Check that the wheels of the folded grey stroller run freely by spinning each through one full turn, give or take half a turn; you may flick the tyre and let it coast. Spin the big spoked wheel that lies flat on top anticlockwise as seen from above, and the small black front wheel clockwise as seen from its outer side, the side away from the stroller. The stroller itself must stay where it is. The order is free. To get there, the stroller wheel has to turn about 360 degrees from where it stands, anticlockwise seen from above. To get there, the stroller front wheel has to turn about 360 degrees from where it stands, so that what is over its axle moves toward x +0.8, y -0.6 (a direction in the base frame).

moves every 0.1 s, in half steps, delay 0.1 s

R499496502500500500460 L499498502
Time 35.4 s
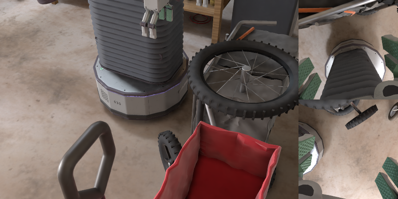C543 R495657508500600499451500413112e399622530 L552683602500600501451501413112e590634695

R499522502496500494460
R499564502492502488460e476542520
R501594503489502480460e463566534
R505600502488502473460e455574546 L499496502
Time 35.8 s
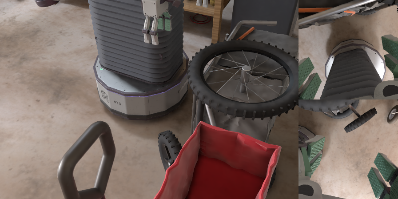C543 R495666507506600496450499413078e397625532 L552683603500600501451501413112e590634695

R507598503488504468460e452580557
R510594502487504466460e455580565
R514594502488504464465e460568565
R521594503489504466500
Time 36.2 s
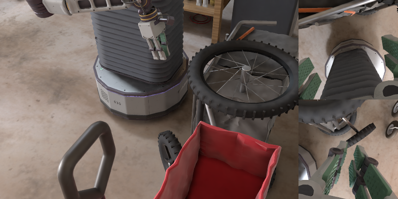C543 R497686507527595487448503415009e387641544 L552683602500600501451501413112e590634695

R532590501489506471500
R551576499487506475500
R564544498488506484500e526486466
R573500498492504494500e550458433
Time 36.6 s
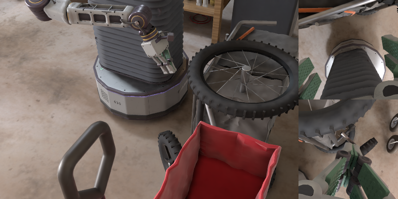C543 R505704506543588479446506416000e384649551 L552683602500600501451501413112e590634695

R570468496493504501500e561442422
R549470498494504504500e551450440
R524484500496502505500
R513492501498500505500
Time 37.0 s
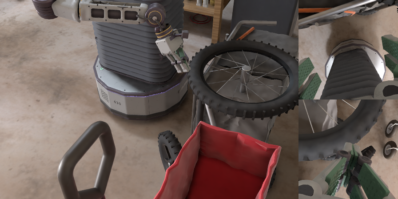C543 R518701506542587473444502417000e394640537 L552683602500600501451501413112e590634695

R513492501500500504500
R513494501500500504500
R513492499498502505500
R514492502498500505500
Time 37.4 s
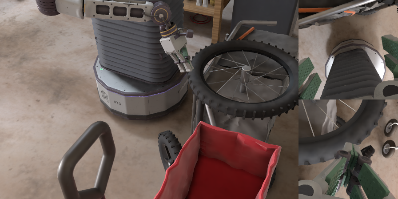C543 R521701505538588473443499418000e399633532 L552683602500600501451501413112e590634695

R514492502498500504500
R511492500500500504500
R512492499499502506500e553404471
R511492500e568384476
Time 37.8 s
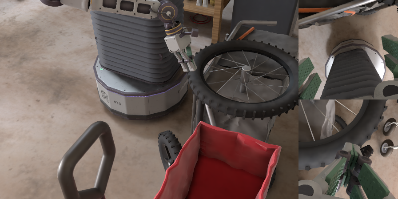C543 R524700505535589472443497418000e406622527 L552683602500600501451501413112e590634695

R511492500498500505500e574382483
R513492495498502510500e582400489
R521500498498502514500
R528504502497500516500
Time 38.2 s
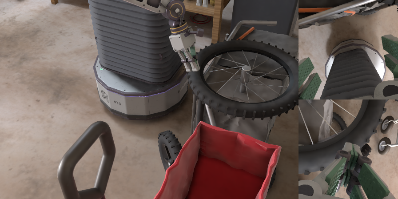C543 R527699504529591471442492419000e420600523 L552683603500600501451501413112e590634695

R530504501497500516500
R531506499497502521500
R536514499497502525500
R534516502497500525500
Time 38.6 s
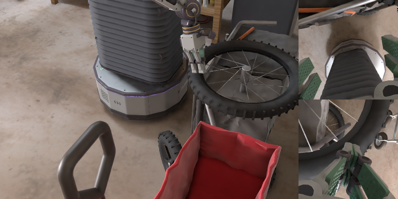C543 R534702504516594469443483420000e440590522 L552683602500600501451501413112e590634695

R520508505
R505498502500500504500
L497496503
hold
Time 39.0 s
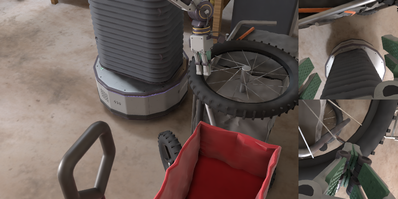C543 R538704504507595468445477420000e454587523 L552683602500600501451501413112e590634695

R498498504
R498502504
R497506503
R497508503
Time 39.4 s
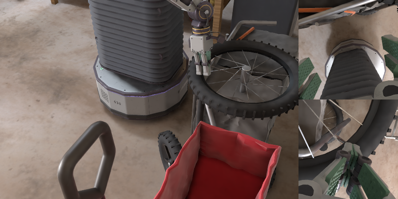C543 R538705504507595469445477419000e454587523 L552683603500600501451501413112e590634695

R497508503
R497508503
R497508503
R497508503
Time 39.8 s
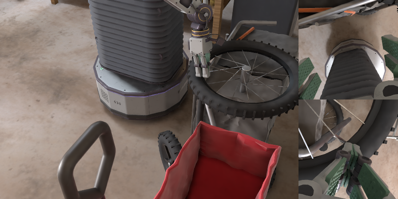C543 R537707504507595469445477419000e455588523 L552683603500600501451501413112e590634695

R498508504
R499496502
hold
hold
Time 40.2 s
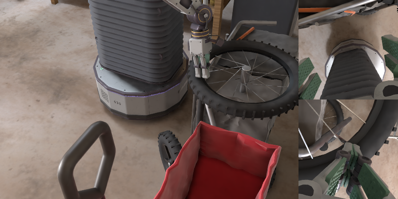C543 R537708505507595469445477419000e455589523 L552683603500600501451501413112e590634695

hold
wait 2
R511498457490498498500
R524498412480494495500
R542498392477494492500
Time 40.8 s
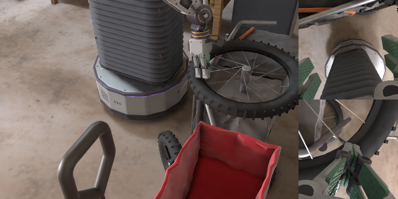C543 R538708502508594466445476420000e456589523 L552683603500600501451501413112e590634695

R554496399480494491500
R565484409483494490500
R571470425485494489500
R568452452490494489500
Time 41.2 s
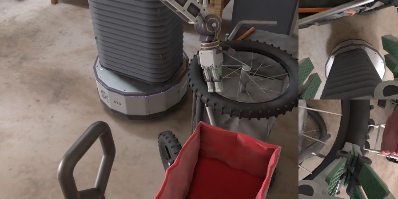C543 R548707480514588454447468421000e463592523 L552683602500600501451501413112e590634695

R559442485497496488500
R535444540507498490500
R510456586515498491500
R498474613520500494500
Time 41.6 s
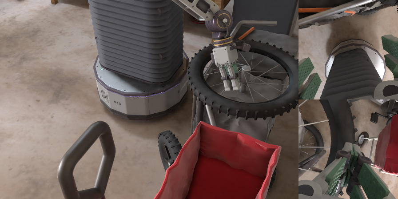C543 R559698476522586453447470421000e466591524 L552683603500600501451501413112e590634695

R495488618522500495500
R499496620521500496500
R501500619521500496500
R508502620523500497500
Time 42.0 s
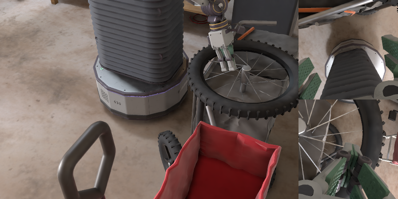C543 R559694500526590466446484417000e460587524 L552683603500600501451501413112e590634695

R514502620524502495500
R524500618524500495500
R531500617524500495500
R536502615524500495500
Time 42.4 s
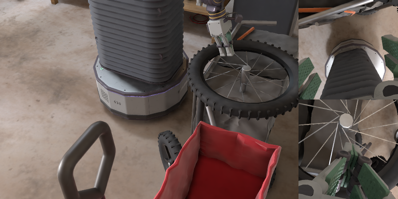C543 R563695524529594480446499416000e462586525 L552683603500600501451501413112e590634695

R539506614522500495500
R539514609522500495500
R535524603522500495500
R509538578518500499500
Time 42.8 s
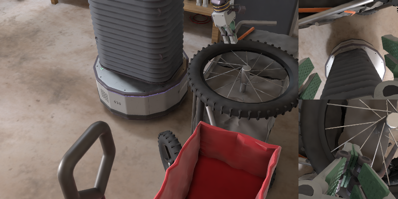C543 R571697547532595495446514417000e471587527 L552683603500600501451501413112e590634695

R480548546511498505500
R442546502501498512500
R417536469493498516500
R406520445487498518500
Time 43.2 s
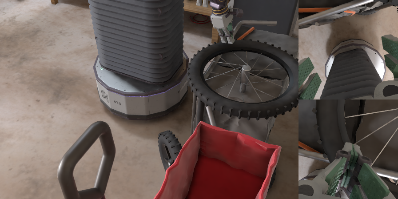C543 R568706557529596503446519418000e475591527 L552683603500600501451501413112e590634694

R408508430486500518500
R416506414484500517500
R426506405480500515500
R438504398479500513500
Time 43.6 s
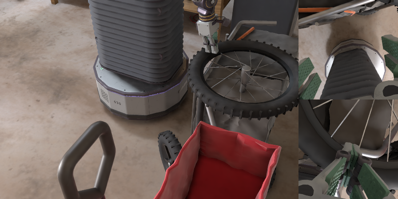C543 R550709543517598494445505417000e464589524 L552683603500600501451501413112e590634695

R447502393478500510500
R461502386477500507500
R474500383473500506500
R490498381472500503500
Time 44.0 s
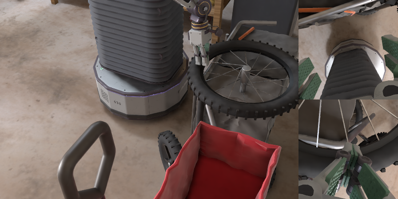C543 R539709522509598481445489417000e456588523 L552683603500600501451501413112e590634695

R505498382474498499500
R521496385475496497500
R535496388476496494500
R549496395477496492500
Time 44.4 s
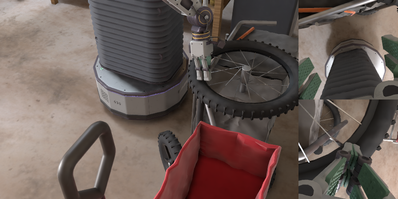C543 R539708498509593464447474420000e458588523 L552683603500600501451501413112e590634695

R561492403481494489500
R572476414483494488500
R573456434486494487500
R560442479494496489500
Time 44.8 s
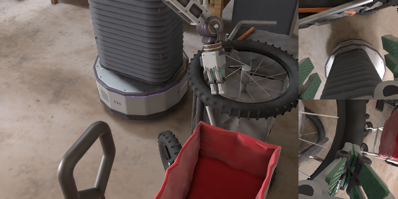C543 R550707477515587453448467421000e466592524 L552683602500600501451501413112e590634695

R540440529505498489500
R517450574513498491500
R502468602519500493500
R499484616521500496500
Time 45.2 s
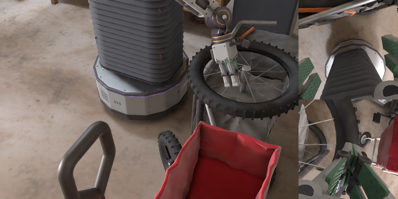C543 R559696483523587457447474419000e463587525 L552683603500600501451501413112e590634695

R499494620521500496500
R501498619522500495500
R506500619524500495500
R515500618524500495500
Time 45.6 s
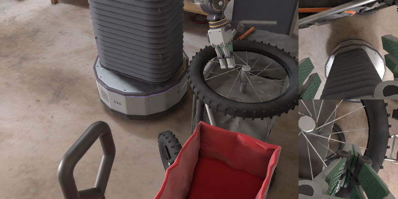C543 R559695504526591468446486417000e460586525 L552683603500600501451501413112e590634695

R522502617524500495500
R529500616522500495500
R534500614521500496500
R539506614523500497500
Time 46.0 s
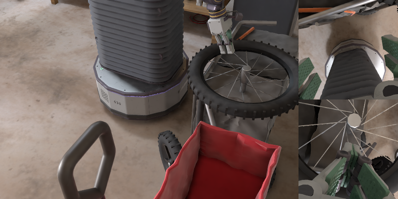C543 R564695528530594483446502416000e463585525 L552683603500600501451501413112e590634695

R542512611524500495500
R539522608523500493500
R531534597520502494500
R490546557512500503500
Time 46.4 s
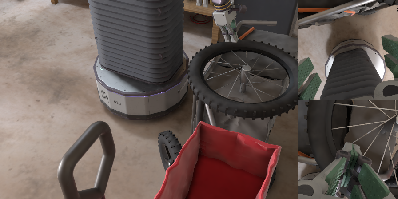C543 R573698550532595498446517417000e473587528 L552683603500600501451501413112e590634694

R448550509504498511500
R415540470495498515500
R407522449490498517500
R409508433486500518500
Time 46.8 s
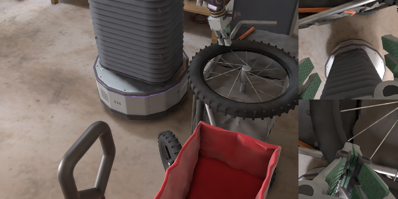C543 R565708555527596502445517418000e474590527 L552683603500600501451501413112e590634694

R413506419483500519500
R423506408482500516500
R434504402481500513500
R446504395478500510500
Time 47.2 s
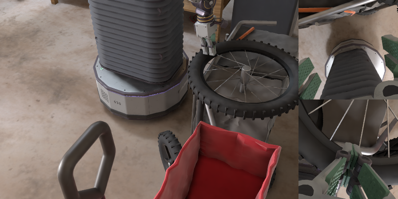C543 R547709540515599492445502417000e463588524 L552683603500600501451501413112e590634695

R456502388476500509500
R471500384475500506500
R485498382474500504500
R501498380473498501500
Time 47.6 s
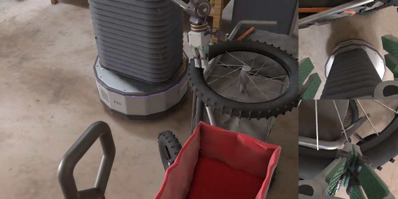C543 R538708518509597478445486417000e456587524 L552683603500600501451501413112e590634695

R516498382474498499500
R531496387476496496500
R544496393477496492500
R559490402478494490500
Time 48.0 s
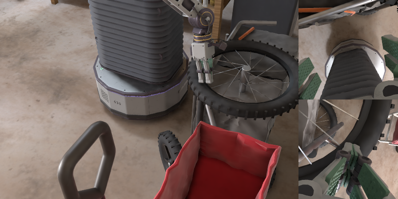C543 R540708494509592462447472420000e460588524 L552683603500600501451501413112e590634695

R569482410482494487500
R578464423486494487500
R576448438488494488500
R551456464491496491500
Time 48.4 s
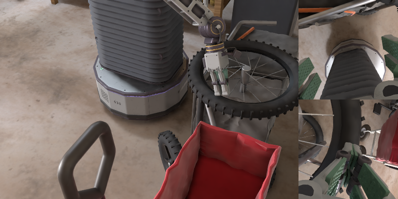C543 R553705475517586452448467422000e468592524 L552683602500600501451501413112e590634695

R521478487
hold
hold
R499496502
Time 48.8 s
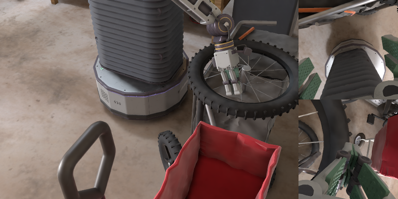C543 R560700470521584449448465422000e470592525 L552683603500600501451501413112e590634695

hold
R498494504
R498492504
hold
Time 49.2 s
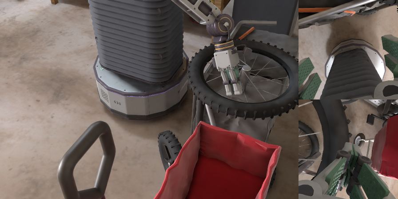C543 R560700470521583449448465422000e470592525 L552683603500600501451501413112e590634695

hold
hold
R464496532500504496500
R427498559501508494500
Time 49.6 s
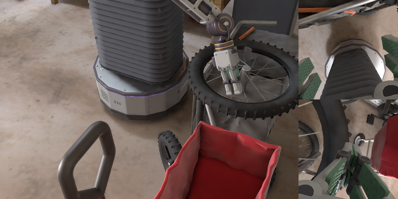C543 R559700470521583449448465422000e470592525 L552683603500600501451501413112e590634695

R408498573501510492500
R408500573501510492500
R410506574503510493500
R411508572503510493500
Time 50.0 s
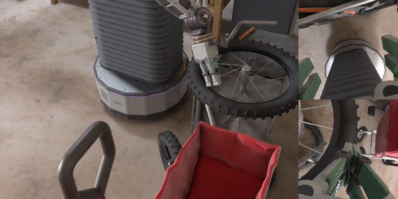C543 R541700485523582448441469426000e454587523 L552683603500600501451501413112e590634695

R413510571501510494500
R411512572501510494500
R413516573501510494500
R413520571501510492500e411546504
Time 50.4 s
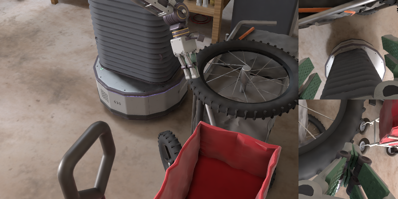C543 R524703499524582447434474429000e434592522 L552683603500600501451501413112e590634695

R417524568501510492500e426542508
R423526564502510495500e455514508
R424530562501510494500e477498507
R421538563501510494500e487500505
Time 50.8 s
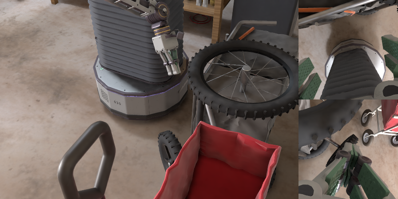C543 R508709513525581447428478434000e418599523 L552683603500600501451501413112e590634695

R421552563501510494500
R425560559501510494500
R434572554503510493500
R444582547503510493500
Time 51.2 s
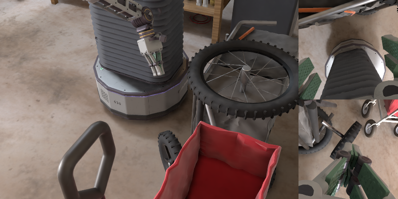C543 R493721525526580446423483439000e415602524 L552683603500600501451501413112e590634695

R460584535501508494500
R474582523501508494500
R483580514501508494500
R492588507501508494500e465606539
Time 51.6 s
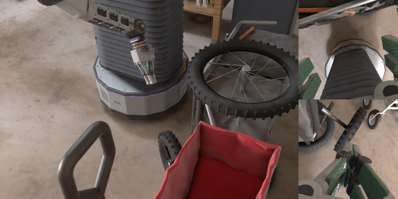C543 R485741531526579445418488444000e402629530 L552683603500600501451501413112e590634695

R498600504501508494500e477608542
R506610501501508492500
R503614503503508493500
R505606498501508492500
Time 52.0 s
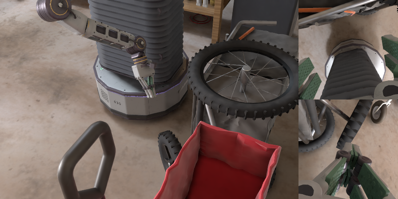C543 R485763531526578444414492449000e398652540 L552683603500600501451501413112e590634695

R506606496501508492500
R508606493502510490500
R509604489502510490500e527580552
R513604486501510492500e537576549
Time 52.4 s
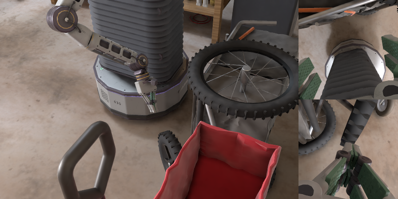C543 R487786530527577443411498455000e401670552 L552683603500600501451501413112e590634695

R516604483501508492500e545574551
R518598480501508492500e552570550
R520590476501508492500e560562547
R514558482502506495500e546540529
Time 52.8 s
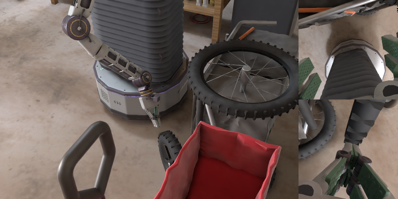C543 R490806527528576442409503460000e409682560 L552683603500600501451501413112e590634695

R504522491
R498498495500502500500
hold
hold
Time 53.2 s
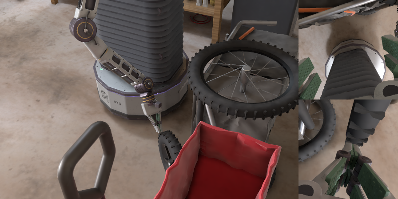C543 R492811525528576442408504462000e414687564 L552683603500600501451501413112e590634695

hold
hold
hold
R501496498
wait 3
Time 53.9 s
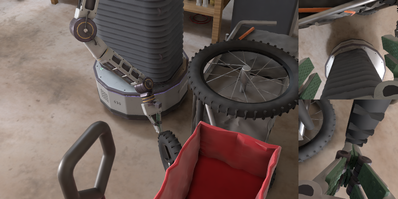C543 R492811525528576442408504462000e414687564 L552683603500600501451501413112e590634695

R498498499
R500498496
R502498490
R503498488
R500498489
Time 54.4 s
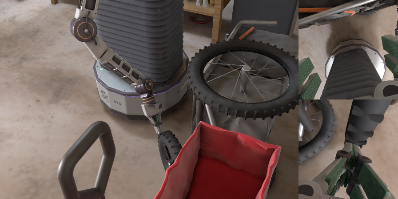C543 R492811523528576442408504462000e415687564 L552683603500600501451501413112e590634695

R500498489
R501498487
R503498488
R502498490
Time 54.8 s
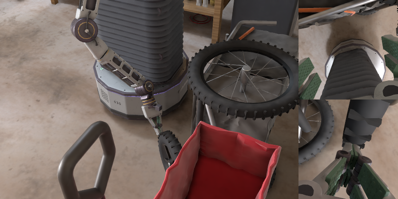C543 R492812521528576442408504462000e416687563 L552683603500600501451501413112e590634695

R502496490
R500498489
R501498487
R500496500
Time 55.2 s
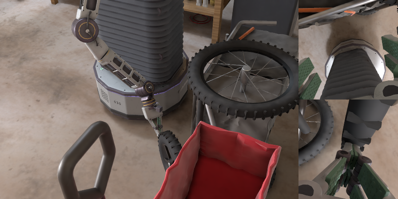C543 R492812519528577442408504462000e417687563 L552683603500600501451501413112e590634695

hold
hold
R500496500
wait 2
R501468494
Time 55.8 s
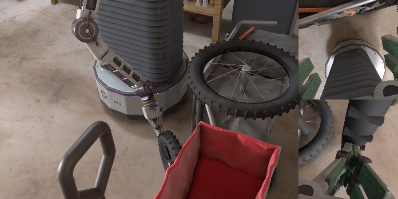C543 R492812519528576442408504462000e416687563 L552683603500600501451501413112e590634695

R502438481502500501500
R511406461504500502500
R521392439504500502500e480432427
R533392416504500502500
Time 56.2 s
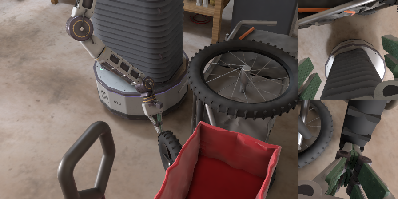C543 R493801516527578443408505462000e411681557 L552683603500600501451501413112e590634695

R540402402
R542414392502498501500
R545424386504498502500
R547442376504500502500
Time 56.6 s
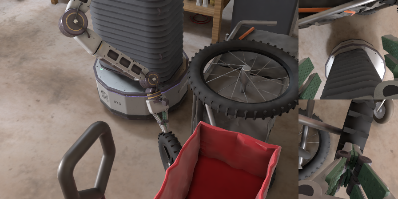C543 R500781498526579445408504462000e411668543 L552683603500600501451501413112e590634695

R547464370504500502500
R540476386
R529474416
R503464488e497480488
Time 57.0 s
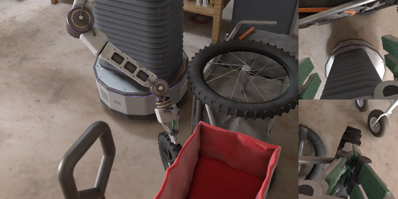C543 R509772473525581448408504462000e420665537 L552683603500600501451501413112e590634695

R477462562496500498500e458466492
R460468605
R456486618496500498500
R447538643496500498500
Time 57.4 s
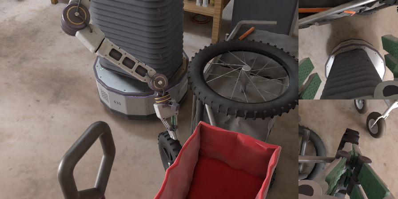C543 R507765480526580446408504462000e414658535 L552683603500600501451501413112e590634695

R438588663496500498500
R439620659496500498500e480580570
R447630638495500498500e494594581
R465624594e513590578
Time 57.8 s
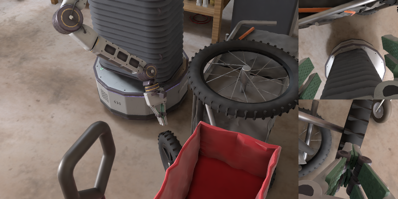C543 R495780510527579444408504462000e407665544 L552683603500600501451501413112e590634695

R481612548498500499500e529578568
R493600515496500498500e543566556
R493600510
R501564498498500499500
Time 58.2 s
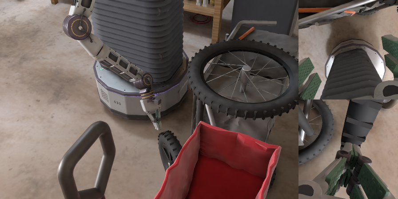C543 R491805522527577442408504462000e412682558 L552683603500600501451501413112e590634695

R507512479
R512466468
R509444475504500502500
R510420472
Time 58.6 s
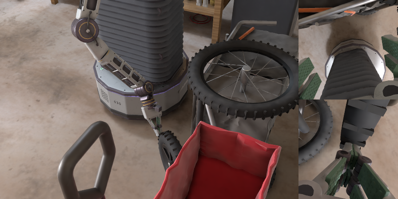C543 R492811519528576441408504462000e416686561 L552683603500600501451501413112e590634695

R520398450504500502500e478436433
R531388426504500502500e490430425
R538396405e504434432
R542410396502500501500
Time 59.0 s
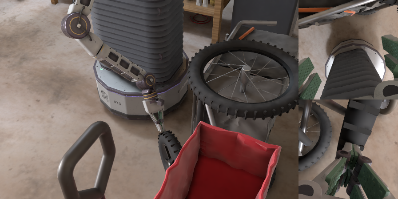C543 R495792510526578444407504462000e411674549 L552683603500600501451501413112e590634695

R544418388504500502500
R546434383
R549456371504500500500
R544472377
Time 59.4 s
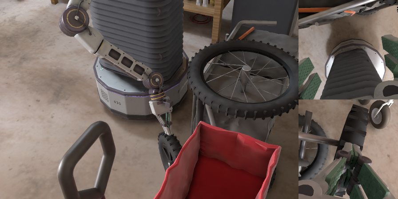C543 R504775488525580445407504462000e414663539 L552683603500600501451501413112e590634695

R536476396
R514468458
R488462536e472470490
R465466594496498498500
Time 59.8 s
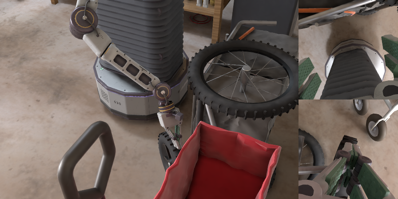C543 R511769468525581447407504463000e422663535 L552683602500600501451501413112e590634695

R457472610
R450516631496500498500
R441568656
R437612665496500498500e476572559
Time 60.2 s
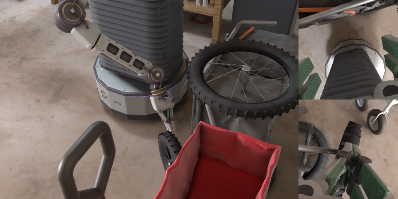C543 R503766490526580445408504462000e411656535 L552683603500600501451501413112e590634695

R443628647495500498500e489592574
R456628612e506596579
R476616564496500498500e521584571
R489600524e537570558
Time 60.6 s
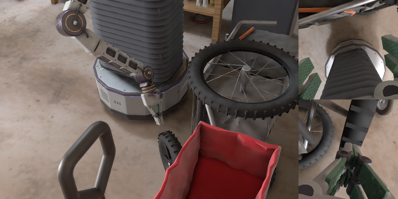C543 R492791519527578444408504462000e408672549 L552683603500600501451501413112e590634695

R495596511498500499500e546564554
R496582505498500499500e547554547
R503538488
R510490472
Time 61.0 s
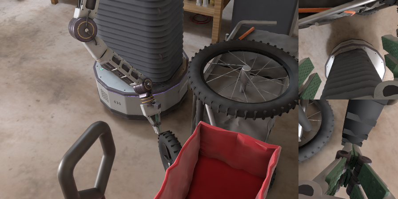C543 R491812523528576442408504462000e416686561 L552683603500600501451501413112e590634695

R511452470
R509434475504500502500
R515406461504500502500
R525390439504500502500e482430428
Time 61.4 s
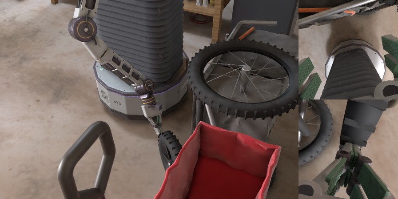C543 R493804517527577443408504462000e413679553 L552683603500600501451501413112e590634695

R534392414
R539404399504500502500
R543414390
R545424384504500502500
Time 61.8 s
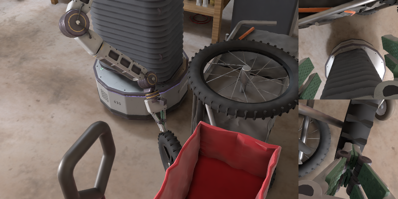C543 R498785503526579444408504462000e412668543 L552683603500600501451501413112e590634695

R547446376504500502500
R547464370
R540474386502500501500
R530470413e545494483
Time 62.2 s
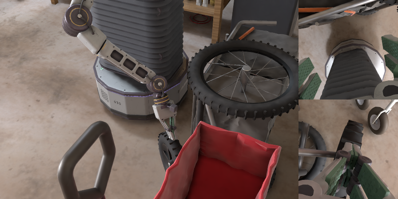C543 R507772478525580446407504462000e419662536 L552683603500600501451501413112e590634695

R518446449
R506436483
R499456502
R499482502
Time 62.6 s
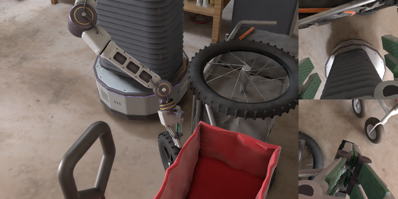C543 R512764466525581447407504462000e422658532 L552683602500600501451501413112e590634695

hold
hold
R480466506507498499540
R459436514514496498540
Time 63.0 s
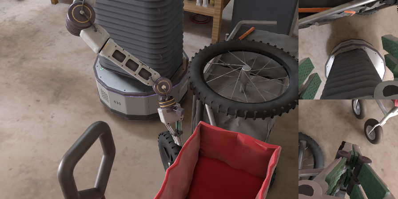C543 R511762466525581447407504462000e422657532 L552683603500600501451501413112e590634695

R439428523518496499540
R435442541521496498540
R431454550521496498540
R429460556520496500540
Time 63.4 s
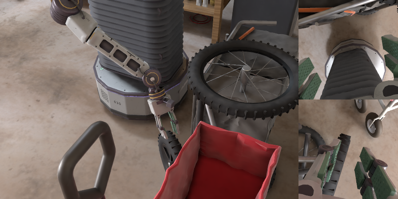C543 R501750471528586457409509460048e411639528 L552683603500600501451501413112e590634695

R429468560520496500540
R434474558518496499532
R457484538513498499500
R482492516
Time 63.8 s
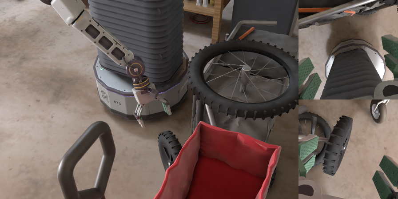C543 R488744483529590469410515459110e406619527 L552683603500600501451501413112e590634695

hold
hold
hold
hold
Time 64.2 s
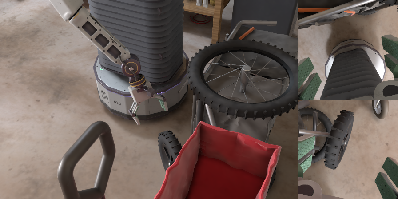C543 R485744484530591472410517459112e405616527 L552683602500600501451501413112e590634695

R498496504
R499496506
hold
hold
hold
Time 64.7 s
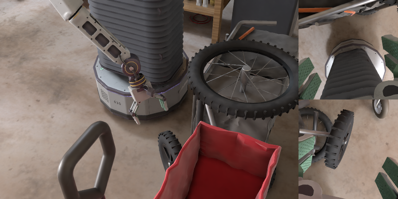C543 R485744485529591472410516459112e405616527 L552683603500600501451501413112e590634695

R499496502
hold
hold
hold
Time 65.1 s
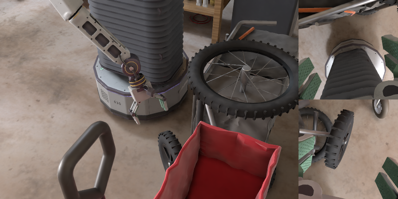C543 R485744485529591472410516459112e405616527 L552683603500600501451501413112e590634695

hold
hold
hold
hold
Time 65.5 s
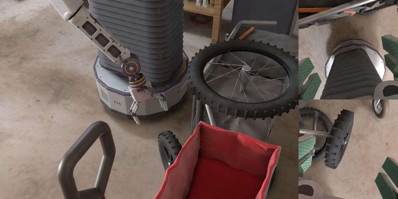C543 R485744485529591472410516459112e405616527 L552683603500600501451501413112e590634695

done
